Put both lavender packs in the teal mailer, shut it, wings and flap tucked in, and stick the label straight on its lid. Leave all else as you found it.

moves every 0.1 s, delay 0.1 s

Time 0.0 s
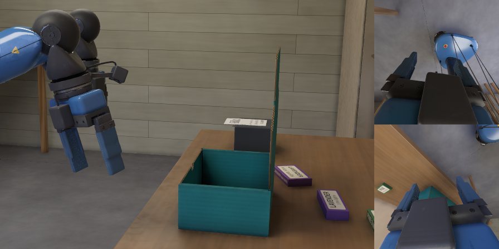C513 R465573468526596501430518569094e373540466 L444575550500600500449500414094e369541562

hold
R495496499500500498500
R487491498500500494500
R478487496500500489500
R472482495500500486500
R469480494501500485500
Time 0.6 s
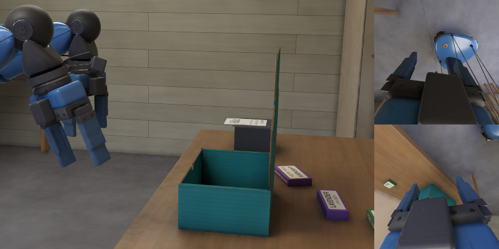C513 R458568467538593501433527569094e364542465 L444576550500600500449500414094e369541562

R470480494501500486500
R476483495500500488500
R483488497500500491500
R490493498500500495500
hold
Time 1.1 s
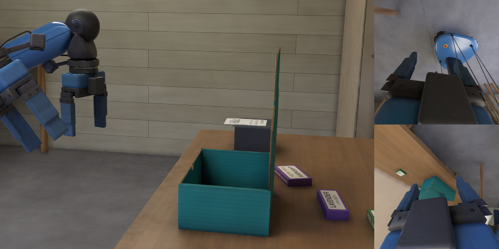C513 R444559465557582502440540569094e340545465 L444575550500600500449500414094e369541562

hold
hold
B501502500
B503509500
B506518500
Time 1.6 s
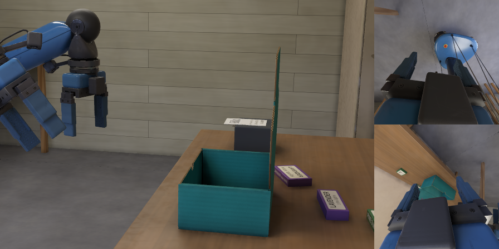C513 R445559465558582502440540569094e339545465 L445575550500600500449500414094e369541562

B510527500
B513536500
B516544499
B518549499
B519554499
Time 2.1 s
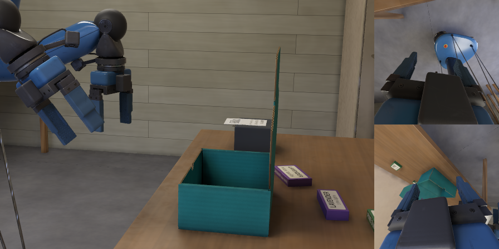C513 R460559477557582502441540570094e352545476 L460575563500600500449500414094e383541573

B520558500
B522561500
B523563499
B523563499
B522562499
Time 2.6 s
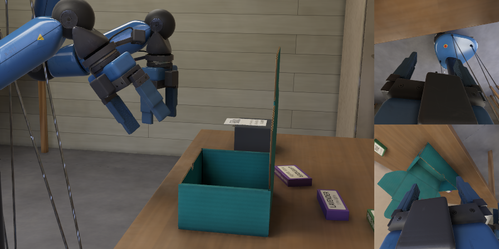C513 R487559500557582501441540570094e378545498 L487575586500600500449500414094e409541595

B521560499
B520556500
B519551500
B516545499
R499500499 B513538499
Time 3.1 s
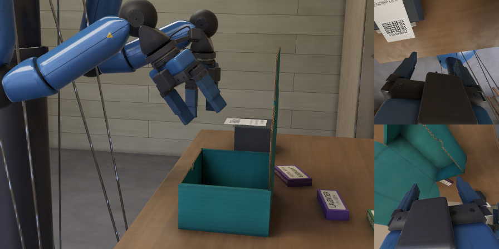C513 R513559521557582501441540570094e405545520 L513576607500600500449500414094e436541617

B511530500
B508522500
B504512500
hold
hold
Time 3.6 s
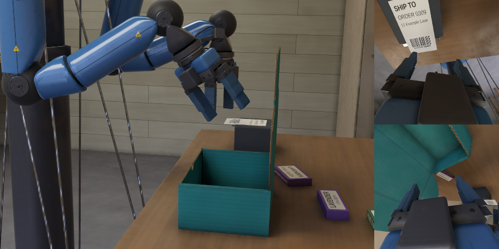C513 R523559530557582501441540570094e417545530 L524576615500600500449500414094e448541627

hold
hold
hold
R501497489494493500460 L507501492498495501480
R499492475488485499460 L513502480495489501500
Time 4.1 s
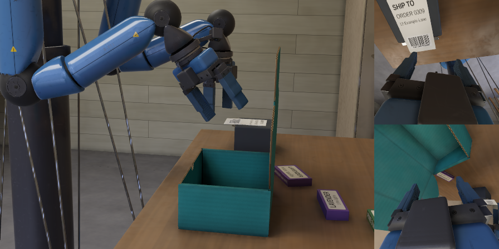C513 R522559528557582501440541568094e417545530 L523575614500600500450500414094e448541627

R499488463484478498460 L518502470493484501500
R499487454480473498460 L521502465493481502500
R499486451478470499460 L523502463492480503500
R500485452477468499473 L524503463491479503500
R501486455477467499500 L524503463491478504500
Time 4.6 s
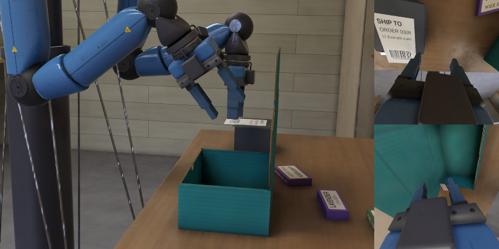C513 R522552506560580501421559516054e421545529 L534577597498599486481486403074e461544626

R501487457477467499500 L524502462490478505500
R502487459478467499500 L523501462490479505500
R503488462479467499500 L523501462490479506500
R505488465479466499500 L523501461490478507500
R506489467478466498500 L522502461490478508500
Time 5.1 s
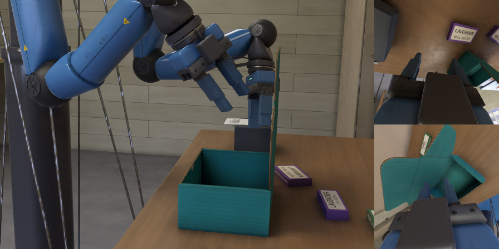C513 R523545483560580506436552443036e434544520 L547578576497595469524470408074e476545622

R509489470477467497500 L521502461491478510500
R511490473477468496500 L521502462491478511500
R514491475476469495500 L520503462492479511500
R516491477475470495500 L518504461493479512500
R521491481475470496500 L518504460493479513500
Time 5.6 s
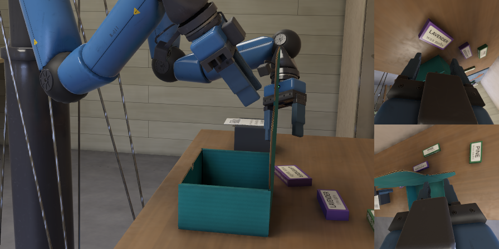C513 R529540467561579509489519402036e444539507 L559580554495588453564467431074e489544616

R525491485475470497500 L517504460493479513500
R529491490475470498500 L516504460493479514500
R532491493476469499500 L516503459492480514500
R534491495477469500500 L516503459492480514500
R535491496478469501500 L514503461493481514500
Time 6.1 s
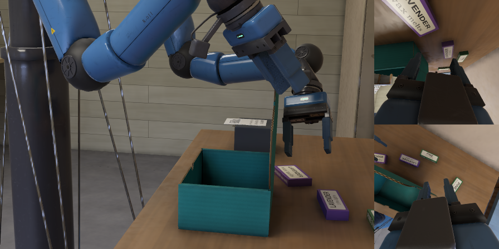C513 R545535461559580508546474415036e456532499 L568582531493579439592481466074e501540608

R530492498482473501500 L512502466493484513500
R524493499486479501500 L510501472494487511500
R516495500490486501500 L507500481496490507500
R509497501495492500500 L504500488497494504500
R503498501498497500500 L502500495498497502500
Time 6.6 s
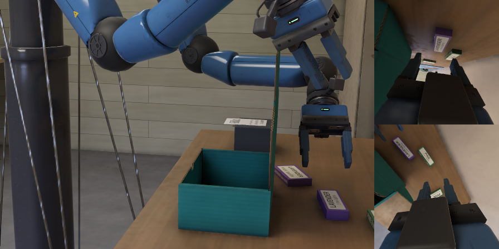C513 R559532460554584509575457450036e469522495 L573583516494571430600499491074e509536600

hold
hold
L500500500
L500501498
R500500500 L501510491
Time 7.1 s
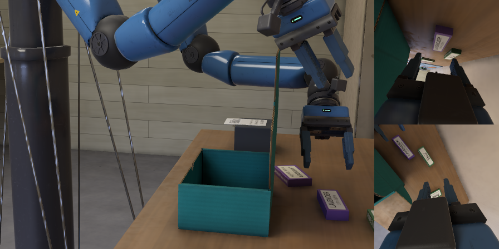C513 R559531460554584509576456451036e470521495 L574583515495570429600500493074e510535600

L503520483
L503522482500501500500
L501520485
L500519489
L500517491
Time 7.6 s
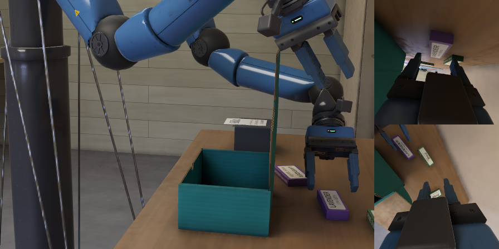C513 R559532460554584509576456451036e470521495 L575592507494570429600501492074e515530594

L500513492
L499510494
L499506497
hold
hold
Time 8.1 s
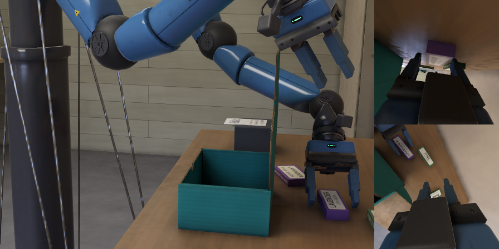C513 R559532460554584509576456451036e470521495 L575599504494570429600500492074e519526589

L500499501500500500460
L500499501500500500460
L500500500500500500460
hold
L500500500500500500460
L500499500500500500460
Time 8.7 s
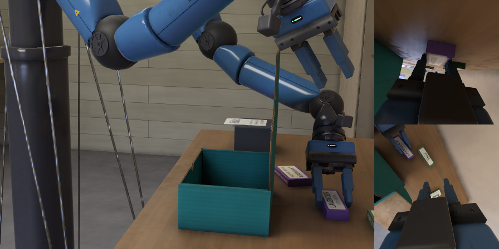C513 R559531460554584509576456451036e470521495 L575599504494570429600500492047e519526589

L500499500500500500490
L500500500500500500490
L500500500500500500490
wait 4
L499485503499500499500
L499469507498501499500
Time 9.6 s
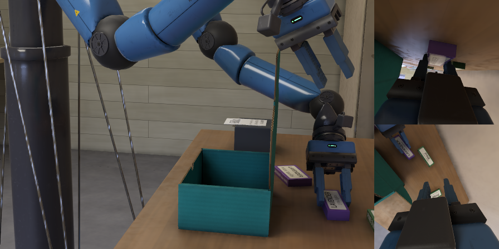C513 R559531460554584509576456451036e470521495 L575599503494570429600500492040e520526589

L498458514495504499500
L497453519493505498500
L497452523492505498500
L496453526492505499500
L494454528493504499500
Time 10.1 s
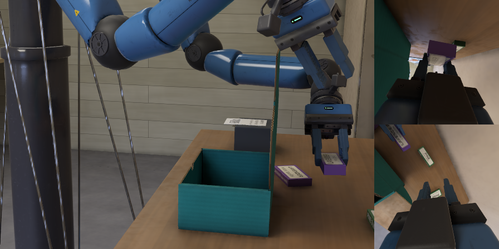C513 R559531460554584509576456451036e470521495 L574577512492564423599496486040e511535599

L493456528495502499500
L491457529498500499500
L488458531500498500500
L485460531502496502500
L481462530504494503500
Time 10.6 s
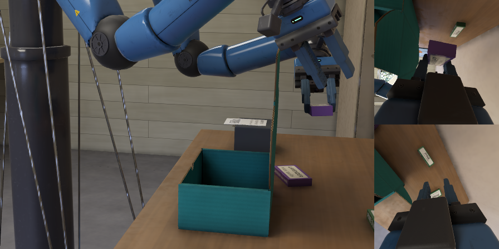C513 R559532460554584509576456451036e470521495 L569553528493559419599493486040e504539609

L475465529506494505500
L469470527506496506500
L462479521504499507500
L457490514503502507500
L457505504503503505500
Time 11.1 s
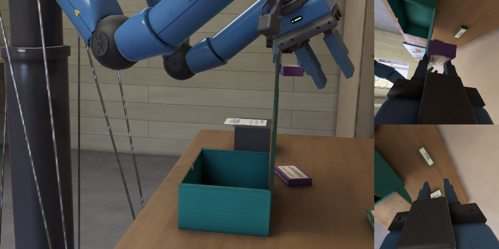C513 R559531460554584509576456451036e470521495 L554536543494565424600502494040e496542613

L459519494502503502500
L465530485502501499500
L471536480502500497500
L476536480502500496500
L481532482502500496500
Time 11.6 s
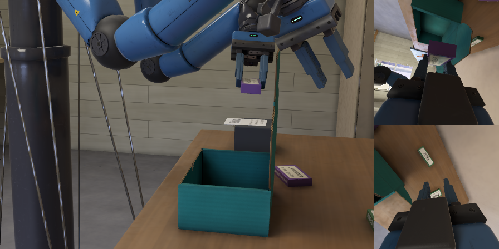C513 R559531460554584509576456451036e470521495 L534548538491569428600505492040e480545619

L487524487501500497500
L493515492501500498500
L497507496
hold
hold
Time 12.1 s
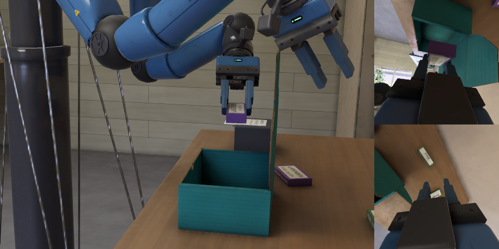C513 R559531460554584509576456451036e470521495 L528559532494571430600500492040e474545623

hold
hold
hold
L499499500
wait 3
B499498501
B496492504
B491483508
B487475512
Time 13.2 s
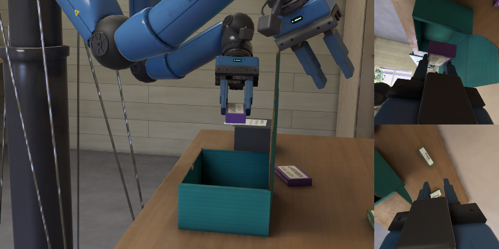C513 R559532460554584509576456452036e469521494 L527559532494571430600500492040e473545622

B483468515
B481463517
B479460519
B479459520
B479460520
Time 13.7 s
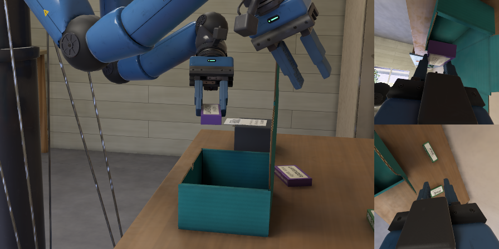C513 R548531457554584512578456456036e457521486 L512559526499571429600500498040e454545614

B481463519
B483468516
B487473513
B490481510
B494489506
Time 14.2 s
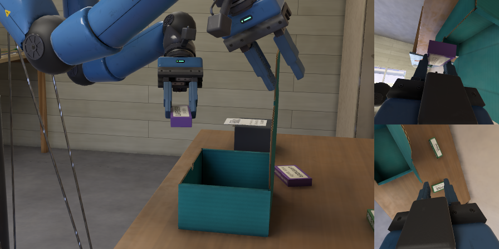C513 R538531453553583516581456462036e446521476 L497559520503571430600500505040e433545603

hold
hold
hold
hold
hold
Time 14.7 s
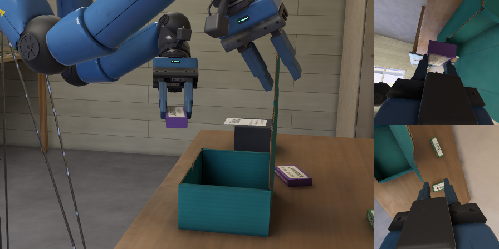C513 R538532453552584516582456463036e444521475 L496559520504571429600500506040e431545602

hold
hold
hold
hold
L509503496500502500500
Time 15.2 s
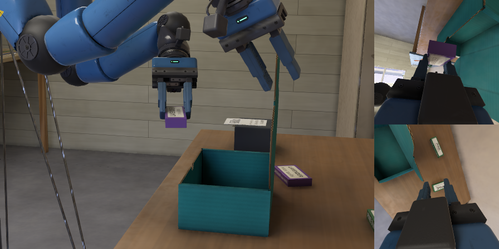C513 R537531453552584516582456462036e444521475 L496559519504571430600500506040e431545602

L518508489500505500500
L527512484500506500500
L533514482500507500500
L536514481500508500500
L535514481500508500500
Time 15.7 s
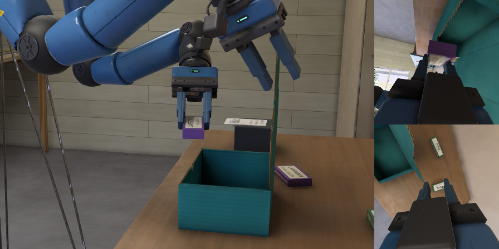C513 R537531453552584516582456462036e444521475 L507564513497571429600500496040e443544595

L532514483500508499500
L527513485500508499500
L517513489500506499500
L507513493
L501508497500501500500
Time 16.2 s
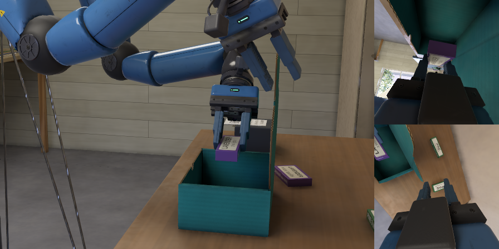C513 R538532453552584516582456462036e444521475 L523572504487571430598500481040e461538584

hold
L500499501
hold
L500502500
L500513498
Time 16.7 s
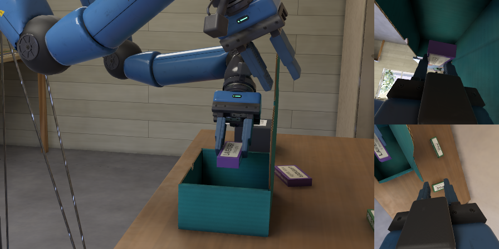C513 R537531453552584516582456462036e444521475 L523574504486571430598500481040e462538584

L500526496
L500533495500499500500
L501534495
L501528496
L500520498
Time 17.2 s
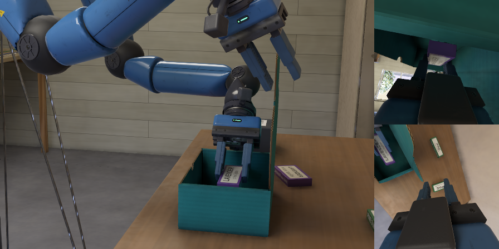C513 R537531453552584516582456462036e444521475 L523586502486571430598501481040e463537583

L500516499
L499514499
L499511499
L499509500500500500518
L500505500
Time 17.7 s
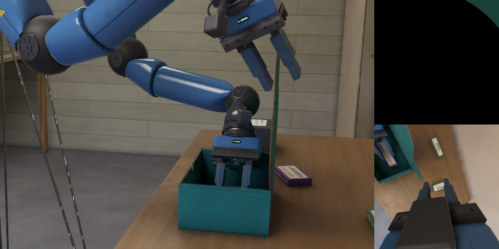C513 R537531453552584516582456462036e444521475 L523598500486571430598500481040e465536581

hold
hold
hold
hold
hold
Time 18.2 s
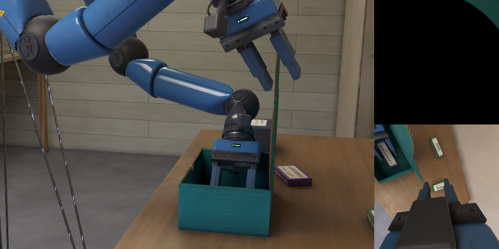C513 R537532453552584516582456462036e444521475 L524599500486571430598500481058e465536581

hold
R499503501503498502500 L500485505500499499500
R499506501506496504500 L501470512501498499500
R498508501508495505500 L502463521501496500500
R497509501508494506500 L503461529501493500530
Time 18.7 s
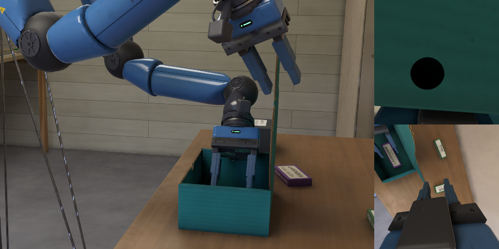C513 R537533453548584523585462463036e445520473 L524590504489571431599499484058e462538583

R497508500508494506500 L504466538502490499500
R497508501507494507500 L504473545502489500500
R497509501507494507500 L505482549501490501500
R498509501507494507500 L507489551500492502500
R498509500507494508500 L512496550499494502500
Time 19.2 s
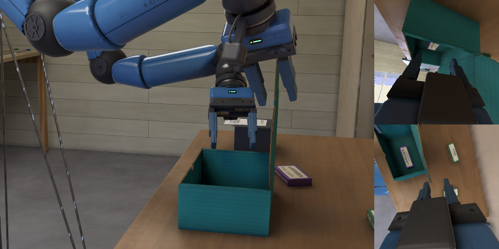C513 R536539453534585541593478469036e449513468 L526575527501573431600500501078e452543594

R498508500507494508500 L518502549499496501500
R497508500507494508500 L527508544499497501500
R497508500506495507500 L535512537499496500500
R498506500504496506500 L542513530500496499500
R499504500503497505500 L546511524500496499500
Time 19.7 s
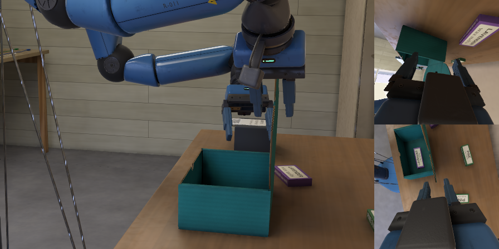C513 R534543454516583554597495478036e456502463 L540579551506571430600501510088e456542599

R499502500 L546509518500495499500
L541509514500495500500
L530506510500496500500
L519503506
L509501502
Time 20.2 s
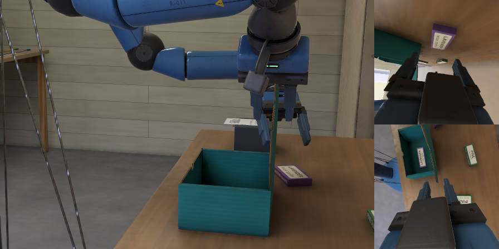C513 R534544454512582556598499480036e458497462 L560583559511570430599501516088e474534601

hold
L500500500
hold
L500502499
L500511493
L501521487
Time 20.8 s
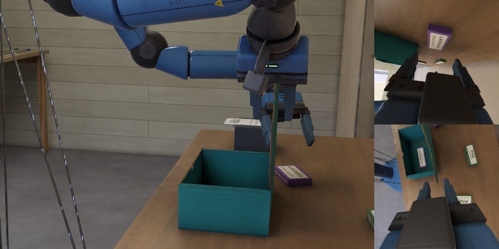C513 R534544454513582556598499480036e458497462 L563584559512571430599500517088e477533601

L501523486
L501520488
L501517490
L501515491
R500499500500499500500 L501513493
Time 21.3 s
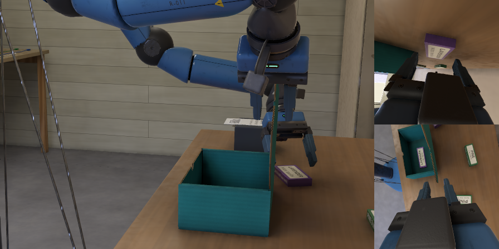C513 R534544453513582556598499480036e458497462 L564595552511571430599501517088e480531598

L501510495
L500506497
hold
hold
L500499501500500500460
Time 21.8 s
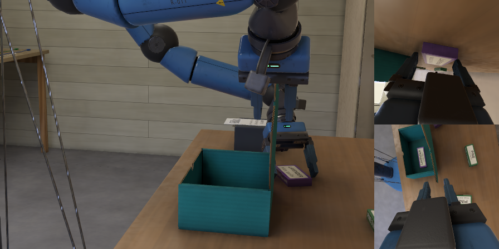C513 R534544453512582556598499481036e458496461 L564600550512571430599501517088e483529597

L500499501500500500460
L500499500500500500460
hold
hold
L499500500500500500460
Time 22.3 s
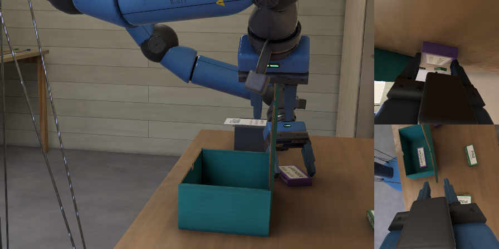C513 R534544453512582556598499481036e458496461 L564600550512571430599500517068e483529597

L499500500500500500460
L500500500500500500490
L500500500500500500490
L500500500500500499490
hold
hold
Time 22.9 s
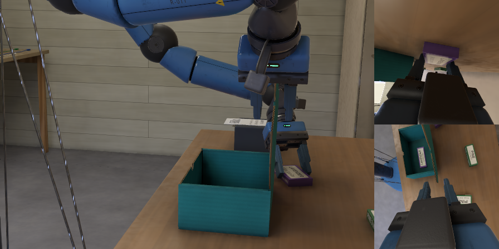C513 R534544453512582556598499481036e458496461 L564600550512571430599500517055e483529597

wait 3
L497487502500501500500
L492473504500503500500
L481467509500507500500
L469467513499512500500
L460470511498514499500
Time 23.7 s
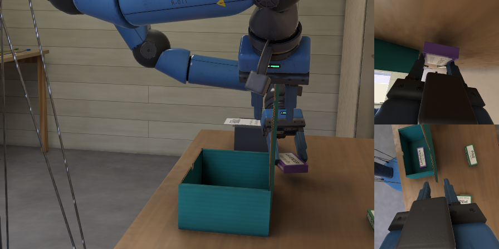C513 R535544453512582556598499481036e458496461 L560590552508571430599500512055e476533599

L456474505497513499500
L458477491496510500500
L463479477495506501500
L469482465497502502500
L475485458499499504500
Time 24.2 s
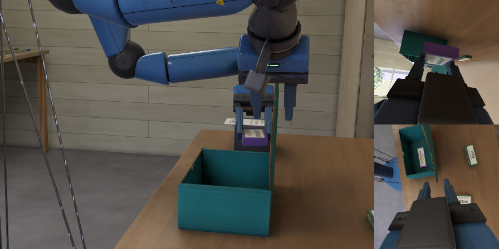C513 R534544454512582556598499481036e458496461 L538576550496567426600498493055e461540600

L481488455501499504500
L485492454502501503500
L487496452502503501500
L489498452502505499500
L491501454501506498500
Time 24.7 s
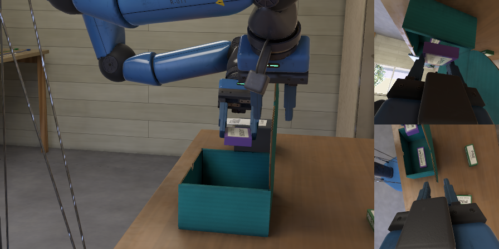C513 R534544453512582556598499481036e458496461 L528571525491569428600504492055e458541593

L493505459501506497500
L495508470501505497500
L497508482500503498500
L499506493
hold
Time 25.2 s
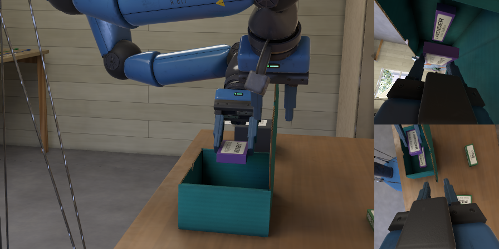C513 R534544453512582556598499481036e458496461 L524574506487571430598500482055e462538585

hold
hold
L499510496
L498522491
L498526490
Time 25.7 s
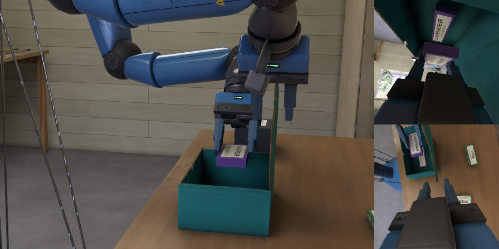C513 R534544453512582556598499481036e458496461 L524577505487570430598500482055e462538584

L498524492
L498520495
L499515497
L499512498
L499511499
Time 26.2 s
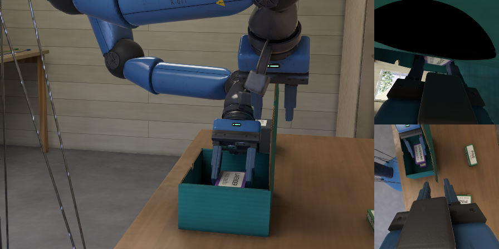C513 R534544453512582556598499481036e458496461 L524589501487570430598500482055e463537582

L500510499
L500507499500501500517
L500503500
L500501501
hold
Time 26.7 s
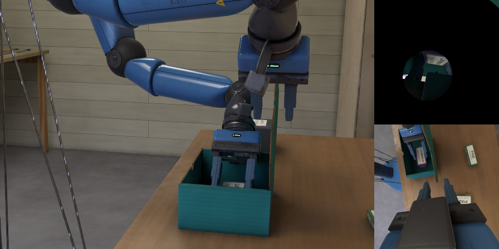C513 R534544453512582556598499481036e458496461 L523594500487570430598500481055e464537582

hold
hold
hold
hold
L500485505499502498500
L502470511498506494500
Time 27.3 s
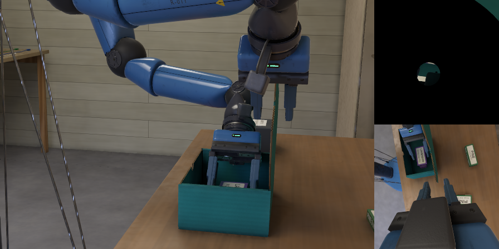C513 R534544453512582556598499481036e458496461 L523593500487570430598500481072e464537582

L503463518495513487500
L503463523492520481464
L505468526491525477500
L506474526491526474500
L507478526490526472500
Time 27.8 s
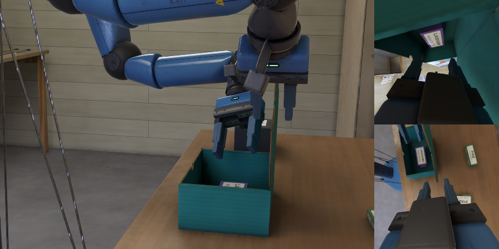C513 R534544453512582556598499481036e458496461 L526574512486566427581465453058e461539587

L508480528491525472500
L511481533494523470500
L514481537496521469500
L518481541499520469500
L521482542503520469500
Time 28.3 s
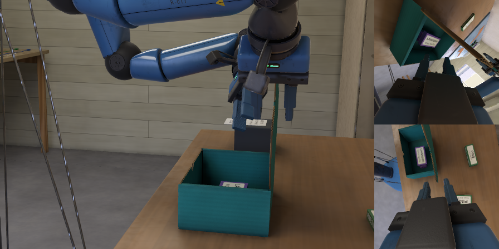C513 R534544453512582556598499481036e458496461 L532564530490565425523428435036e461540593

L520485537503523470500
L517488530503525472500
L515489523502527473500
L514490518501528474500
L513491514499529475500
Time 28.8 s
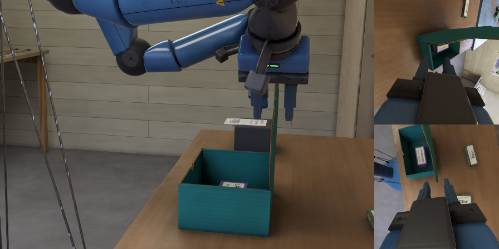C513 R534544453512582556598499481036e458496461 L541556547495572431453437438036e468537597

L512490511498529475500
L512490507497529475500
L512490504496529475500
L512490502496528475500
L511491501496527476500
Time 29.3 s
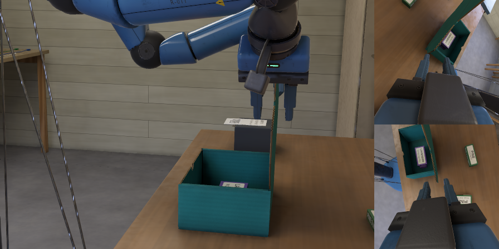C513 R534544453512582556598499481036e458496461 L548551552491572431406471482036e477533598

L509492500496523480500
L507493500497517485500
L504496500498511490500
L502497500498506494500
L501499500499503497500
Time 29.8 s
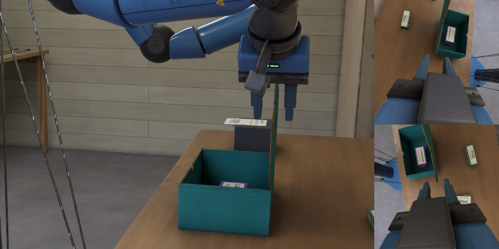C513 R534544453512582556598499481036e458496461 L552548552489571430401499515036e483529598

hold
hold
R501509507 L498508492
R502518514500500500488 L497516485500500501488
R502521516 L496519482
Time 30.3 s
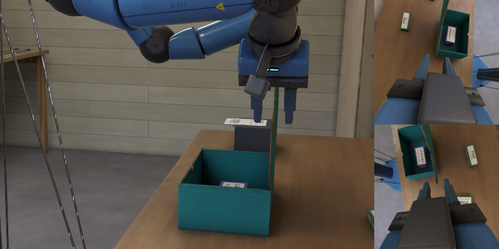C513 R535546455512582556598499480036e458497462 L552549551489571430402502518036e482529598

R503520514500499500500 L497517483
R503520513 L497516484
R502518513 L497515485
R501514510 L497512488
R501509506 L498507493
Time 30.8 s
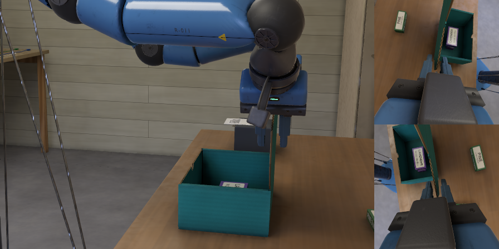C513 R536558463511582556598499482024e459500466 L551559541488570430402501518024e480530594

R500504503 L499503497
hold
hold
R500500500500500500476 L500500500500500500476
hold
R500499500 L500499500
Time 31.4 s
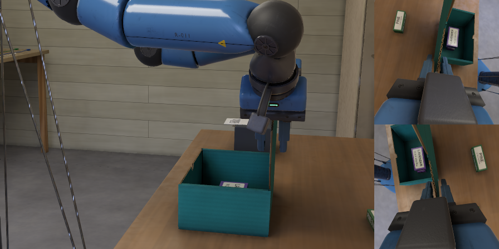C513 R536560464511582556598499482024e459500467 L550561539488571430402501518024e479531594

hold
hold
hold
hold
hold
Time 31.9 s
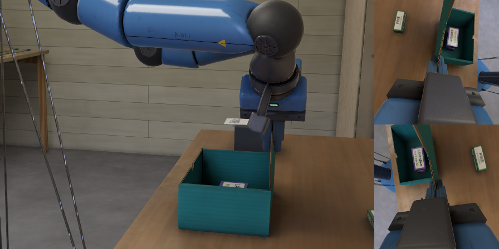C513 R536559464511582556598499482006e459500467 L550561539488571430402501518006e480531594

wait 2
R498500501500508500500 L497500501500492499500
R495500502500516500500 L494500501500484499500
R492500503500519500500 L492500501500482500500
R492500503500519500500 L492500500500482500500
R493500503500519500500 L492500499500481500500
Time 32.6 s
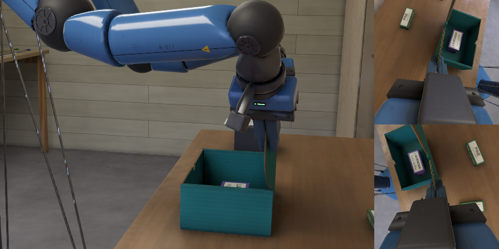C513 R535559465520582554594499467006e451513470 L549561540499570429400501503006e471536595

R495500503500519500500 L493500499500481500500
R495500504500518500500 L494500498500482500500
R495500504500518500500 L494500498500482500500
R495500505500518500500 L493500497500482500500
R495500506500519500500 L493500497500481500500
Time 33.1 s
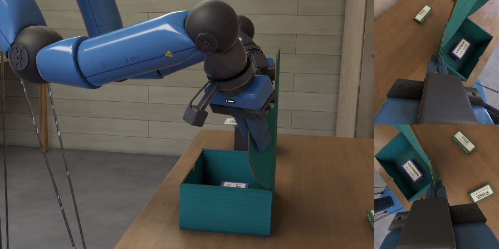C513 R532559466539582542574499433006e438526477 L545561539526570434407501464006e455542596

R496500506500519500500 L494500497500481500500
R497500506500518500500 L495500496500482500500
R497500506500518500500 L495500496500482500500
R497500506501518500500 L495500495500482500500
R497500506501518500500 L495500495500482500500
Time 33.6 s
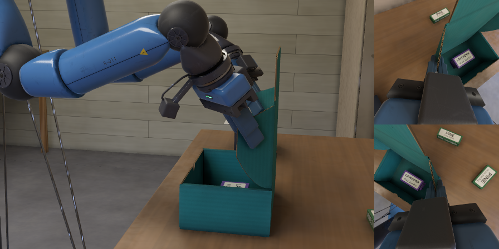C513 R529559469552581526545499411006e429534485 L542561537548570447425501433006e443544597

R498500507500518500500 L495500495500482501500
R499500507500518500500 L496500494500482501500
R499500507500518500500 L496500494500482500500
R499500507500518500500 L497500494500482500500
R499500507500517500500 L497500494500482500500
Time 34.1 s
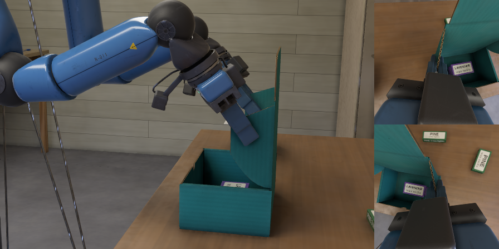C513 R528559473558581506511499401006e422538492 L539561534564570467453500412006e439545596

R499501507500517498500 L496501494499483498500
R497502507500517495500 L495502494498484496500
R494504506499514491500 L492504496497486492500
R491506506499510487500 L490506498497489488500
R488508504498505484500 L489508501496495485500
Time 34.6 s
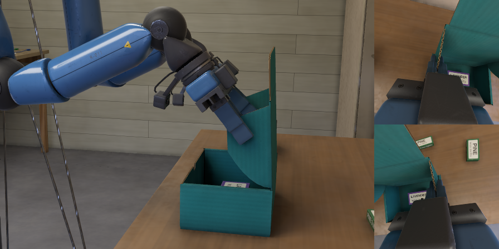C513 R527560476563577486479500402006e416541498 L537561531576564487484500401006e438545594

R488509503497501483500 L488509502496499483500
R488511502496500482500 L489511503497500482500
R489512502496500482500 L490511502497500482500
R490513502497500482500 L491512502497500482500
R490513502497500482500 L491513502497500483500
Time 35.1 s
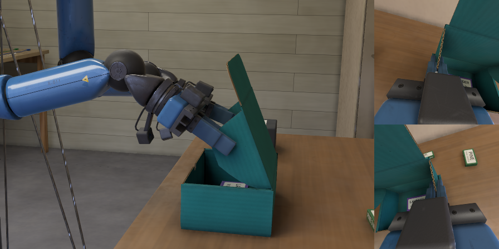C513 R521565478584551480475502403006e394545502 L531567532593535488488497401006e429545604

R491512501497500484500 L493512501497500485500
R493510501497500487500 L495510501497500487500
R496508500498500490500 L496507501498499491500
R498505501499500494500 L498504501499499495500
L500502500499500498500
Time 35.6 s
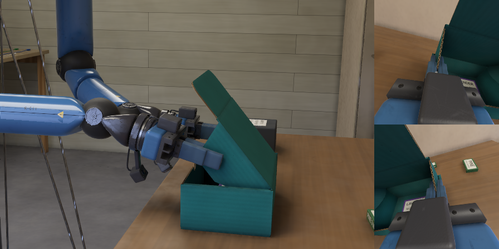C513 R517571479594525478476504403006e383545503 L527572532599508486487495401006e428545605

R499501500
R500501500500500500500 L500500500500500500500
hold
R500500500500500500518
hold
hold
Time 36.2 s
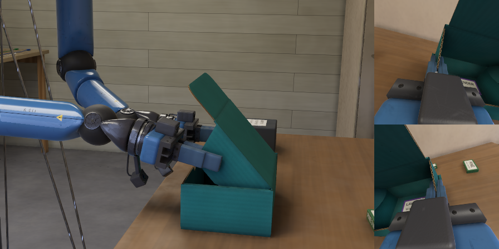C513 R517571479595522478476505403006e383545503 L527573532599505486487495401006e429545605

hold
hold
R500500500
R498499500
R487497502
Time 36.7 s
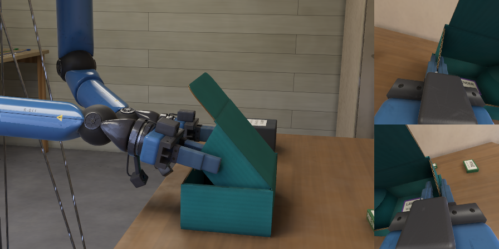C513 R517572479595523478476505403024e383545503 L527573532599506486487495401006e429545605

R476494505
R473493506
R474492506499499500500
R476486505495498502500
R478477506490496504526
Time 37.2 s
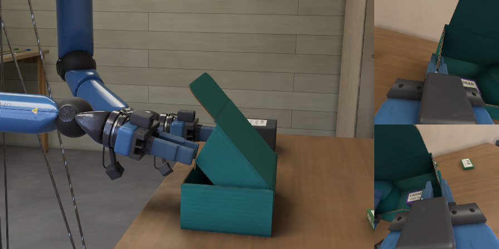C513 R504568482595523478477503403024e371544505 L527573532599505486487495401006e429545605

R484466512483492507500
R490458518478488508500
R496457522477484508500
R501458525478480507500
R507457527478476506500
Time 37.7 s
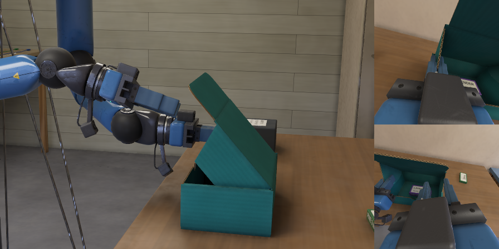C513 R497548490595530490500466406043e363542506 L527573532599505486487495401006e429545605

R513457528476473505500
R521463527474473504500
R529471524473475503500
R533482522472476504500
R533495520472477506500
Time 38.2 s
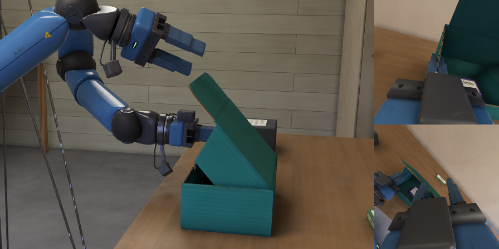C513 R508528505590540518543430443050e383545503 L527573532599506486487495401006e429545605

R531505516476479506500
R527510511481483506500
R516513507487489505500
R505514503494494503500
R494515502498498501500
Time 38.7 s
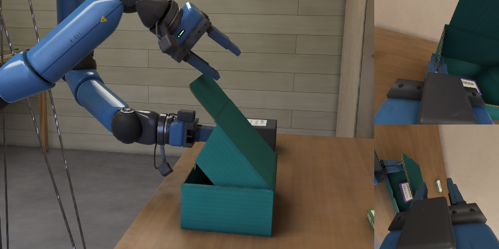C513 R521533512578557527562422487050e408543501 L527573532599506486487495401006e429545605

R484516503
R482519503
R484523503
R490527502
R495530501
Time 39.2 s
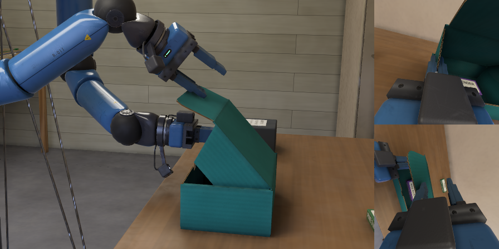C513 R514543513578557527561422488049e398545502 L527573533599504486486495401006e429545605

R502528499
R506523499
R503513499
R498503500 L501499500500500501518
R496497500 L500499500
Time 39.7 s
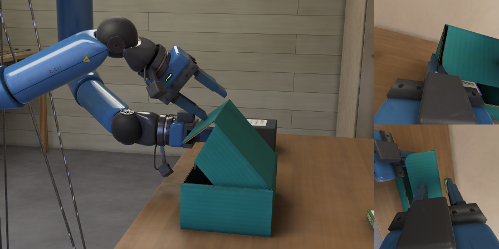C513 R515552513578557527561422488050e394545502 L527573532599505486486495401006e429545605

R496495500
hold
R500500500 L499500500
L490500501
L479499503
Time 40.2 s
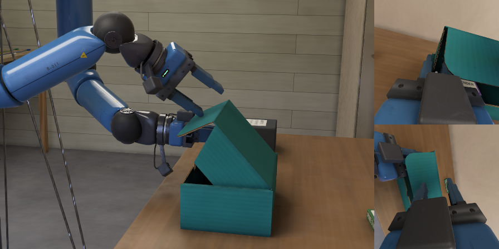C513 R513551513577557527562422488050e393545502 L527573532599505486487495401024e429545605

L472499505
L471499505
L478499503
L486499502
L493500501
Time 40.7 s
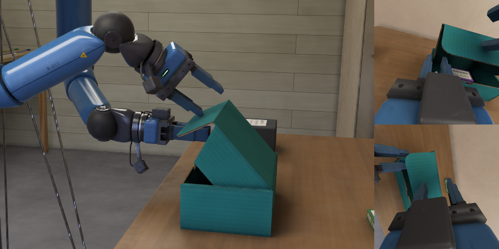C513 R513551513577558527562422488050e394545502 L513572534599505486487495401024e426545613

hold
hold
hold
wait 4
L502499510505505503500
L504497521509511506500
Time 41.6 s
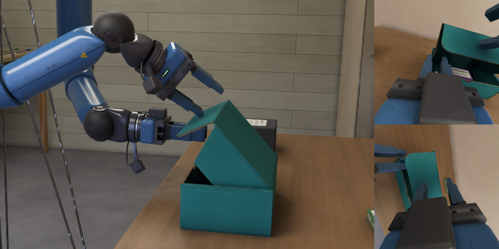C513 R513551513577558527562422488050e394545502 L512572535599505486487495401024e426545613

L507496527511514508500
L510495528513514509500
L512494522511511508500
L514494513508508506500
L518495508507505505540
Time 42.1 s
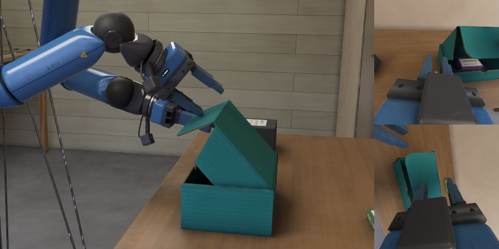C513 R513550513577558527562422488050e394545502 L517569548591525467463512408024e410540624

L522495506506504505540
L524495505506503506540
L532494502507503508540
L539495498508504510540
L543494492507506510539
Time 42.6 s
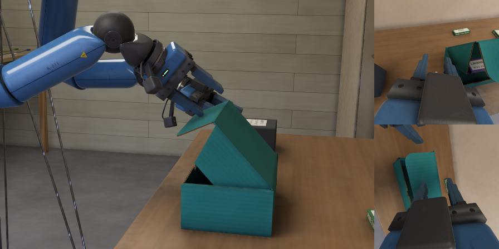C513 R513550513577558527562422488050e394545502 L532566551584540465455517412048e412543614

L544495487505507511500
L544497481504509511500
L541500474503512511500
L535506468502515510500
L529511463502517510500
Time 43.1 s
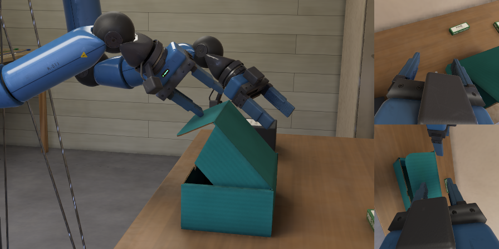C513 R513551513577558527562423488050e394545502 L556565540567559454436513424080e440545598

L521517460502518510500
L515522458502518509500
L510527458503517508500
L506529459504516507500
L503529462504514506500
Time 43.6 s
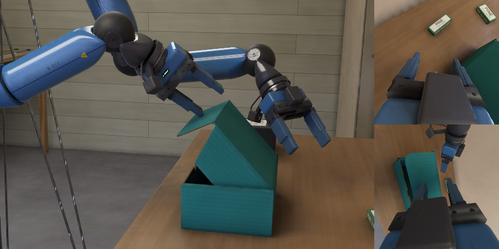C513 R513551513577558527562423488050e394545502 L565577518538570440414504450080e467536586

L502527467503511504500
L498521478502508503500
L495513489
L492507496
L490503500
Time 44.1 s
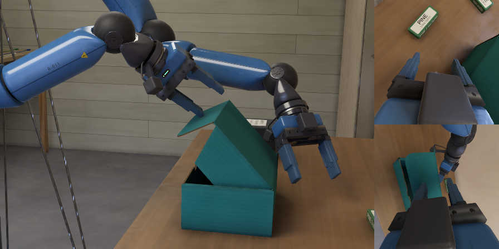C513 R514551513577558527562423488050e394545502 L565587505524574437407500464080e481526577

R502505500 L493501502
R504512499
R506516499 L500501500
R508515498
R507515498
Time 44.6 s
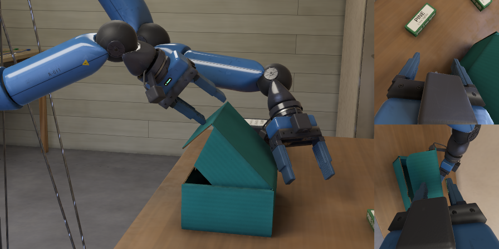C513 R515555513577558527562423488050e394545502 L563587505524574438407500463080e479528577

R505517499
R503517499
R500517500
R499517500
R499517500
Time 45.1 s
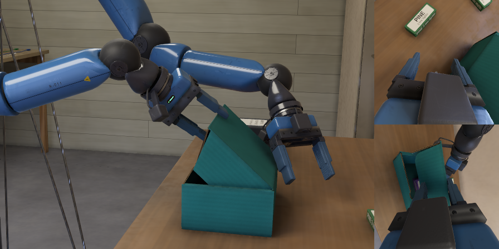C513 R516564513577558527562423488051e393545502 L563587505524574438407500463080e479528577

R498518500
R498520501
R499518501
R498515500
R498510500
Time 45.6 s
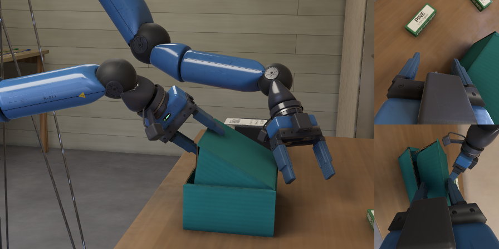C513 R514571513577557527562422488051e390545502 L563587505524574437407500463080e479528577

R500505500500501500497
R501502500500501500508
hold
hold
hold
hold
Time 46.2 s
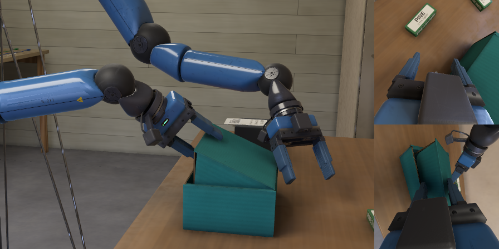C513 R514574513578557526561422488051e388545503 L563587505524574437407500463080e479528577

R501501500500500500490
hold
hold
R495496501500499501510
R489493503500499501505
R488499503
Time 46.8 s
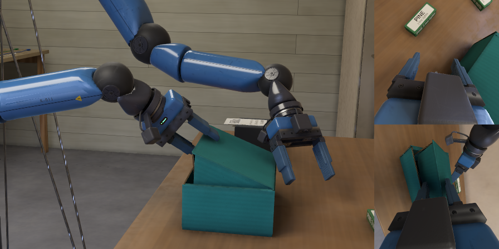C513 R512573514577558527562422488041e388545503 L563588505524574438407499464080e479528577

R489509503
R493515502
R494519502
R496521501
R497521501500500500500
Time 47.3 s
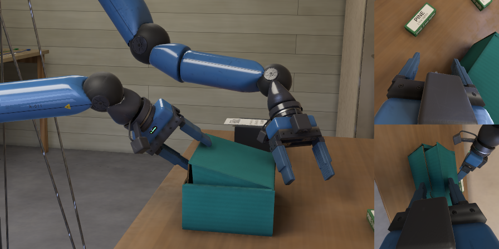C513 R507579515577558527562422488055e383545503 L563588505524574438407500464080e479528577

R498517500
R498513500
R499508500
hold
hold
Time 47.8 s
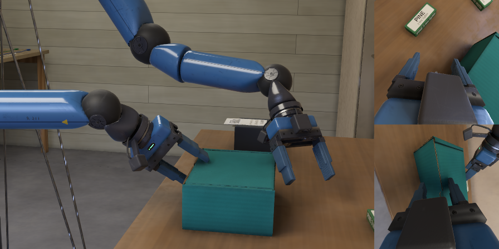C513 R507586515578557527562422488056e382545503 L563588505524574438407500463080e479528577

hold
R496493498501500501500 L501486506499498501500
R493485496502500501500 L501474514497495503460
R493481494504501502500 L497472521494491505460
R494481493507503504460 L492477525492488507460
R498484492509503505460 L490484527491487508500
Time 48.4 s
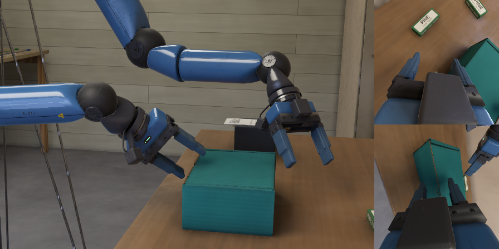C513 R505581513577558528563424485055e380545503 L563579511526572436410494456080e475531582

R502488492510503505460 L489489527490486509465
R505492491510504506460 L489492526490486509500
R506494491509504506466 L488493526490487509500
R506495491509503506500 L487494528490487508500
R506496491510503506500 L487494529489487508500
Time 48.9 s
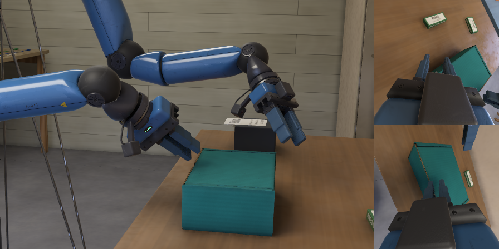C513 R506575508573560534569435468015e385545503 L557572526533565431427471438035e462539591

R508495490510504506500 L486494530489487508500
R509495489510503506500 L486494532489487508500
R509495489510503506500 L486494534489487508500
R510494488509503506500 L485495535489487509500
R511495487509503506500 L484495537489488509500
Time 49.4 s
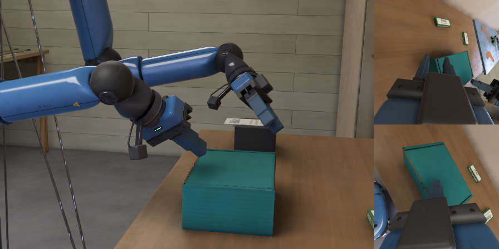C513 R510572503568561541573451453000e394545501 L549569543541556428450448431035e446544599

R511495486510504506500 L484495539489488508500
R511495486510504506500 L483497542489489509500
R511495487509503506500 L482498544488489510500
R512495486509503507500 L482499546488489510500
R512495486509503507500 L483501547489490510500
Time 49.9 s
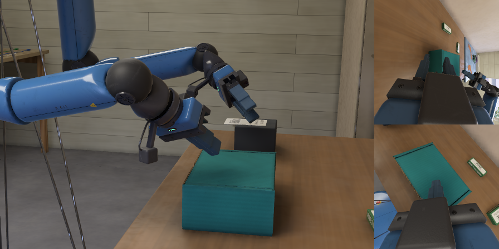C513 R516570495564560548574469440000e405544496 L539567566549548427477426436035e431545602

R512495486509504507500 L483504547489490510500
R511495486509504507500 L484506547488489510500
R511494486508503507500 L485509547488489510500
R511494487508503506500 L486511546489489509500
R509496490506503505500 L488512545489488509500
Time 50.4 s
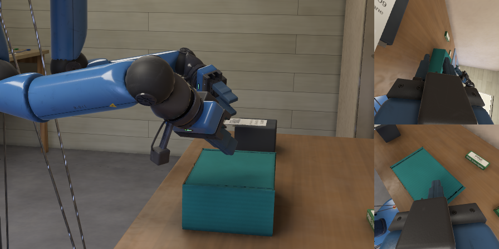C513 R522567488559560554573489433000e416540489 L531568590555541427501413451035e425545599

R506498492504502504500 L488513545488488509500
L488513544488488508500
R500499499501500500500 L489514544488489507500
L490514541488489507500
L491513537489490506500
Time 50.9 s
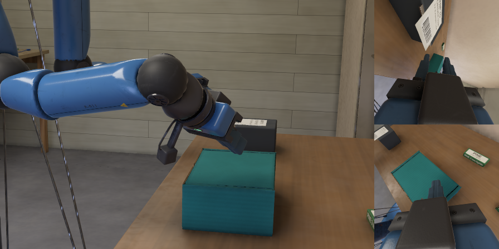C513 R526566484557559557571500430000e421538486 L523575614565534432524406475035e428545600

L493510527492493504500
L496506517496496502500
L499503507
L500501502500500501500
hold
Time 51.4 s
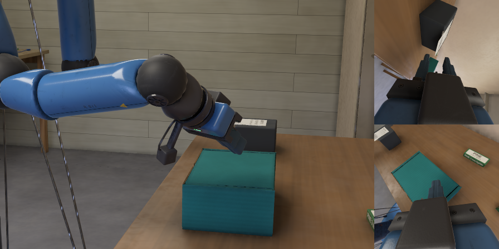C513 R525566484557559558571500430000e421538486 L519580629571529436533406494035e432545603

hold
L509502496
L518504493500501500494
L519504493
L516503494
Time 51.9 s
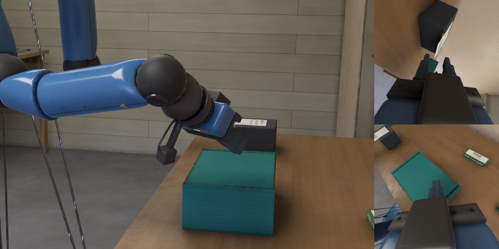C513 R525566484557559558571500430000e421538486 L523581628571530436534406494035e433545605

L515502495
R500499500 L514501495
L511501496
L507501497
L504500498
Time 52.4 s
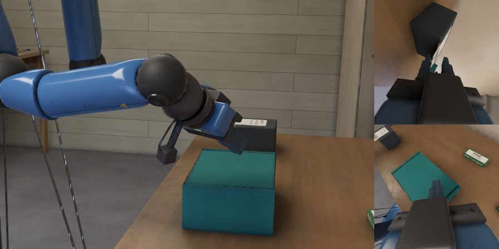C513 R525566484557559558571500430000e421538486 L531582625570530435534406494029e436545607

hold
hold
L499500500500500500470
hold
hold
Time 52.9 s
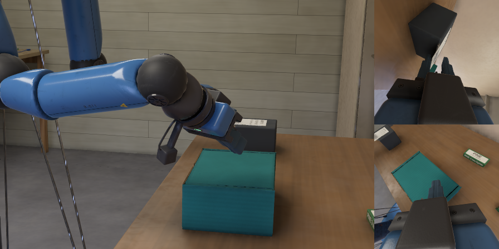C513 R525566484557559558571500430000e421538486 L532582624570530435534406494028e436545607

hold
hold
hold
hold
hold
L499487498
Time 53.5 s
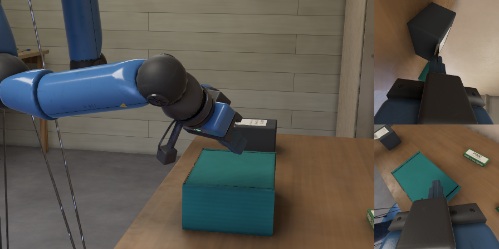C513 R525566484557559558571500430000e421538486 L532582624571529435533406494000e436545608

L499473493500501501500
L501468481499504501500
L505470469497505501500
L509477459496506501500
L511485453497506500500
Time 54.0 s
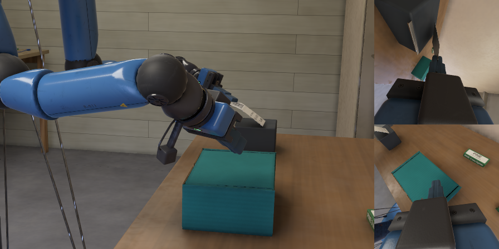C513 R525566484557559558571500430000e421538486 L533570616567529432534406494000e434545605

L512490451497505499500
L511493450497504498500
L509494450498502497500
L507494450499500497500
L505493450500498496500
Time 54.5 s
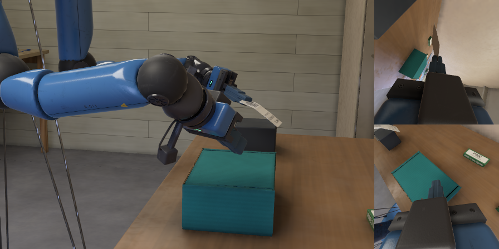C513 R526566484557559558571500430000e421538486 L540564589562525425532405496000e430545602

L502493450501497496500
L498494451502495498500
L494495452503493499500
L490495453504492500500
L486495454504493501500
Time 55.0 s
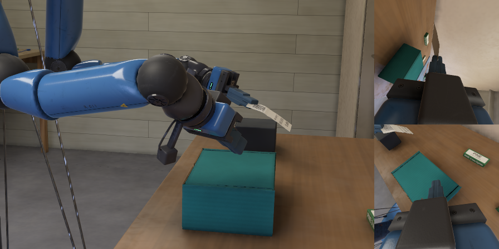C513 R526566484557559558571500430000e421538486 L540560559569525432529404494000e420545602

L483497456504494502500
L482500458503495501500
L480501458501496500500
L478503458
L477506458499500499500
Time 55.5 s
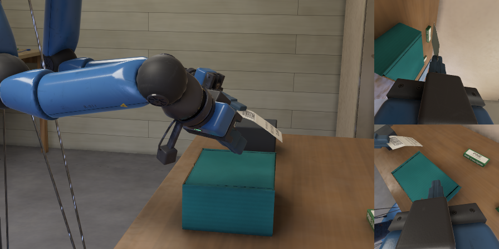C513 R525566484557559558571500430000e421538486 L530560535575530441531405492000e417544609

L477508458498501497500
L477508460498502497500
L478508463497503497500
L483507471
L488504481499502499500
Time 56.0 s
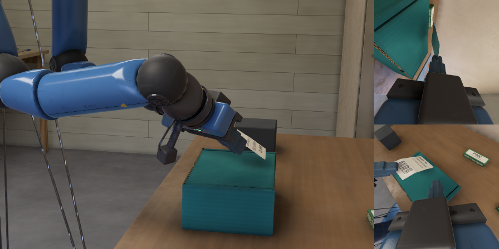C513 R525566484557559558571500430000e421538486 L518564513575524438527404495000e423545611

L494502491499501499500
L498501497
hold
hold
hold
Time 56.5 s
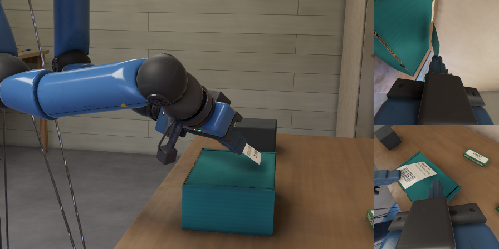C513 R525566484557559558571500430000e421538486 L516565509574522437525403496000e424545610

hold
R509502511 L499510501
R518505522 L499520501
R522506526 L500520500
R522506526 L501517500
R520506525 L500513500
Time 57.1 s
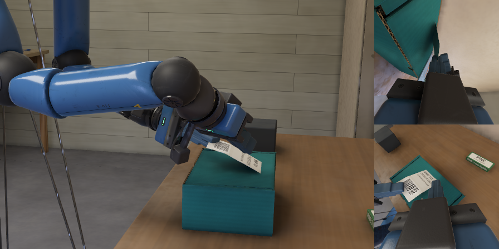C513 R532568492557559558571500430000e424537488 L516572509574522437525403496000e425545610

R516509523 L500509500
R511512518 L499505500
R506515514
R502514509
R501513505
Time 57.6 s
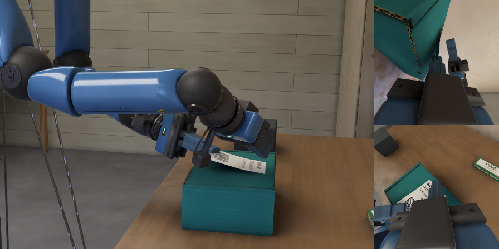C513 R540574503557559558571500430000e430535491 L516576509574522437525403496000e425545609

R500511502
R500508501
R500504500
hold
hold
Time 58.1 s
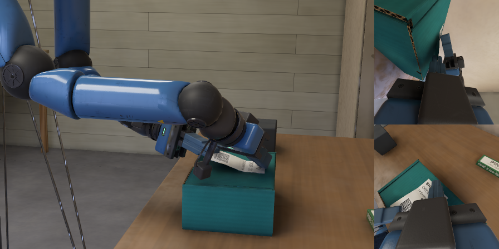C513 R540578505557558558571500430000e430535491 L516576509574522437526403496000e425545609

L500498500500500500515
L500496500
L500496500
hold
R499502500
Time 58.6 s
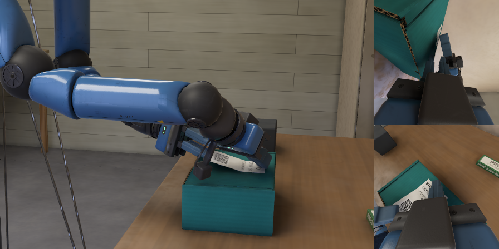C513 R540578505557558558571500430000e430535491 L516575509574522437526403496015e425545609

L498499501
L490498504
L482495509500500500535
L483492516
R498502501 L487487522
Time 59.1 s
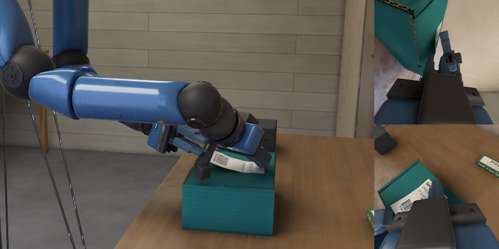C513 R540578504557558558571500430000e430535491 L511573512574522437526403496015e423544613

R492502502 L493482530
R486502502 L498479536
R482502503 L500479536
R481502503 L500480532
R480503503 L501484524
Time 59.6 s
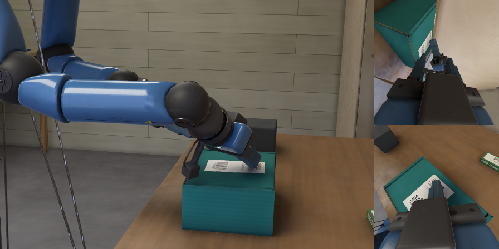C513 R534578506557558558571500430000e425537493 L507563530574523437526403496050e411540624

R479503503 L501489516
R479503504 L501494509
R479503504 L501498504
R478502504
R478501504500500501500
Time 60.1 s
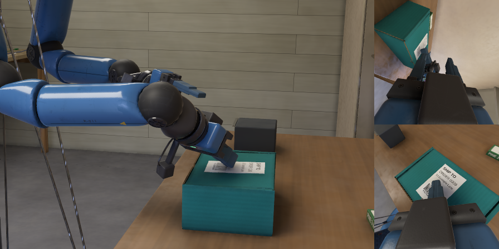C513 R523579507557558558571500430000e414542495 L508559536574522437525403496050e404538625

R481501505
R485501508
R492501512
R501501516
R512500513
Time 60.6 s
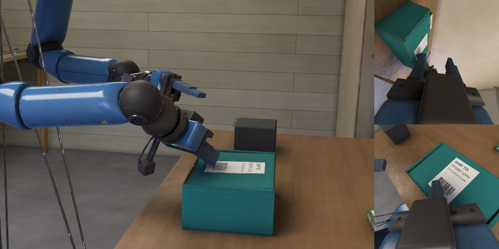C513 R515579512557559557571500430000e405544498 L507559536574522437525403496050e404538625

R522500505
R528500498
R530500495
R531500494
R531500494
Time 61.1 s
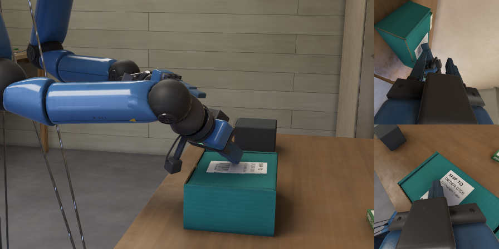C513 R529579513557559558571500430000e416541497 L508559536574522437525403496050e404538625

R526500493
R518501490
R509501484
R500501477
R495501475
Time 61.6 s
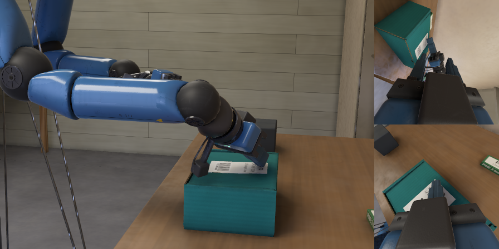C513 R539579507557559558571500430000e429536493 L508559536574522437525403496050e404538625

R493501478
R487501486
R477502496
R471502503
R468502505
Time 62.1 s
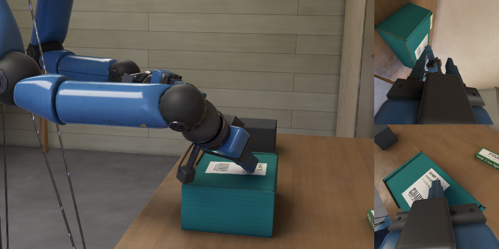C513 R531579499557559558571500430000e424537491 L508559536574522437525403496050e404538625

R468502506
R468501506
R473501505
R481501504
R489501502
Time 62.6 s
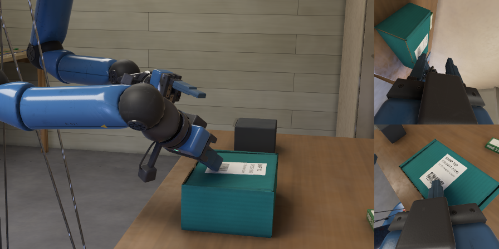C513 R516579502557559557571500430000e408543496 L508559536574522437525403496050e404538625

hold
R499500500
hold
hold
R498489499
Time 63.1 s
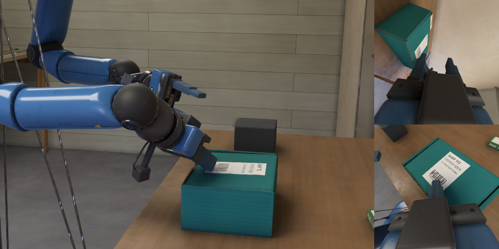C513 R514579502557559558571500430000e405544496 L508559536574522437525403496050e404538625

R496477496500500500540
R493473490500502499540
R490475484501505499540
R487478474502509498540
R484481465502512497540
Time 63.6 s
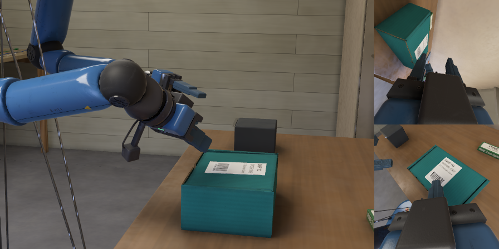C513 R511569498560558556568500427000e403544497 L508559536574522437525403496050e404538625

R483485465502513497540
R485488470502511498534
R490491479501507499500
R495495488501504499500
R498498495
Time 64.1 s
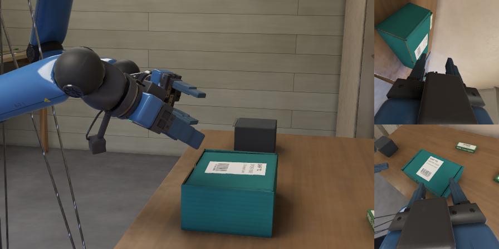C513 R502561481572554544552500414060e395545498 L507559536574522437525403496050e404538625

R500499499500501500500
hold
hold
hold
hold
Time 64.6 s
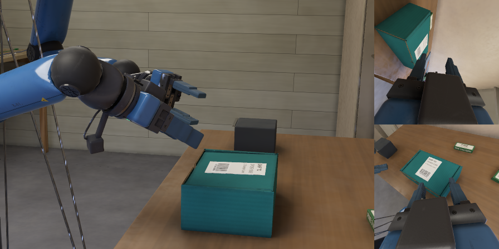C513 R502560480573553543551500414060e394545499 L508559536574522437525403496050e404538625

hold
hold
hold
hold
hold
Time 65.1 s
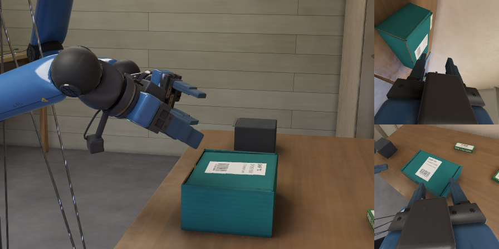C513 R502560480573553543551500414060e394545499 L508559536574522437525403496050e404538625

done
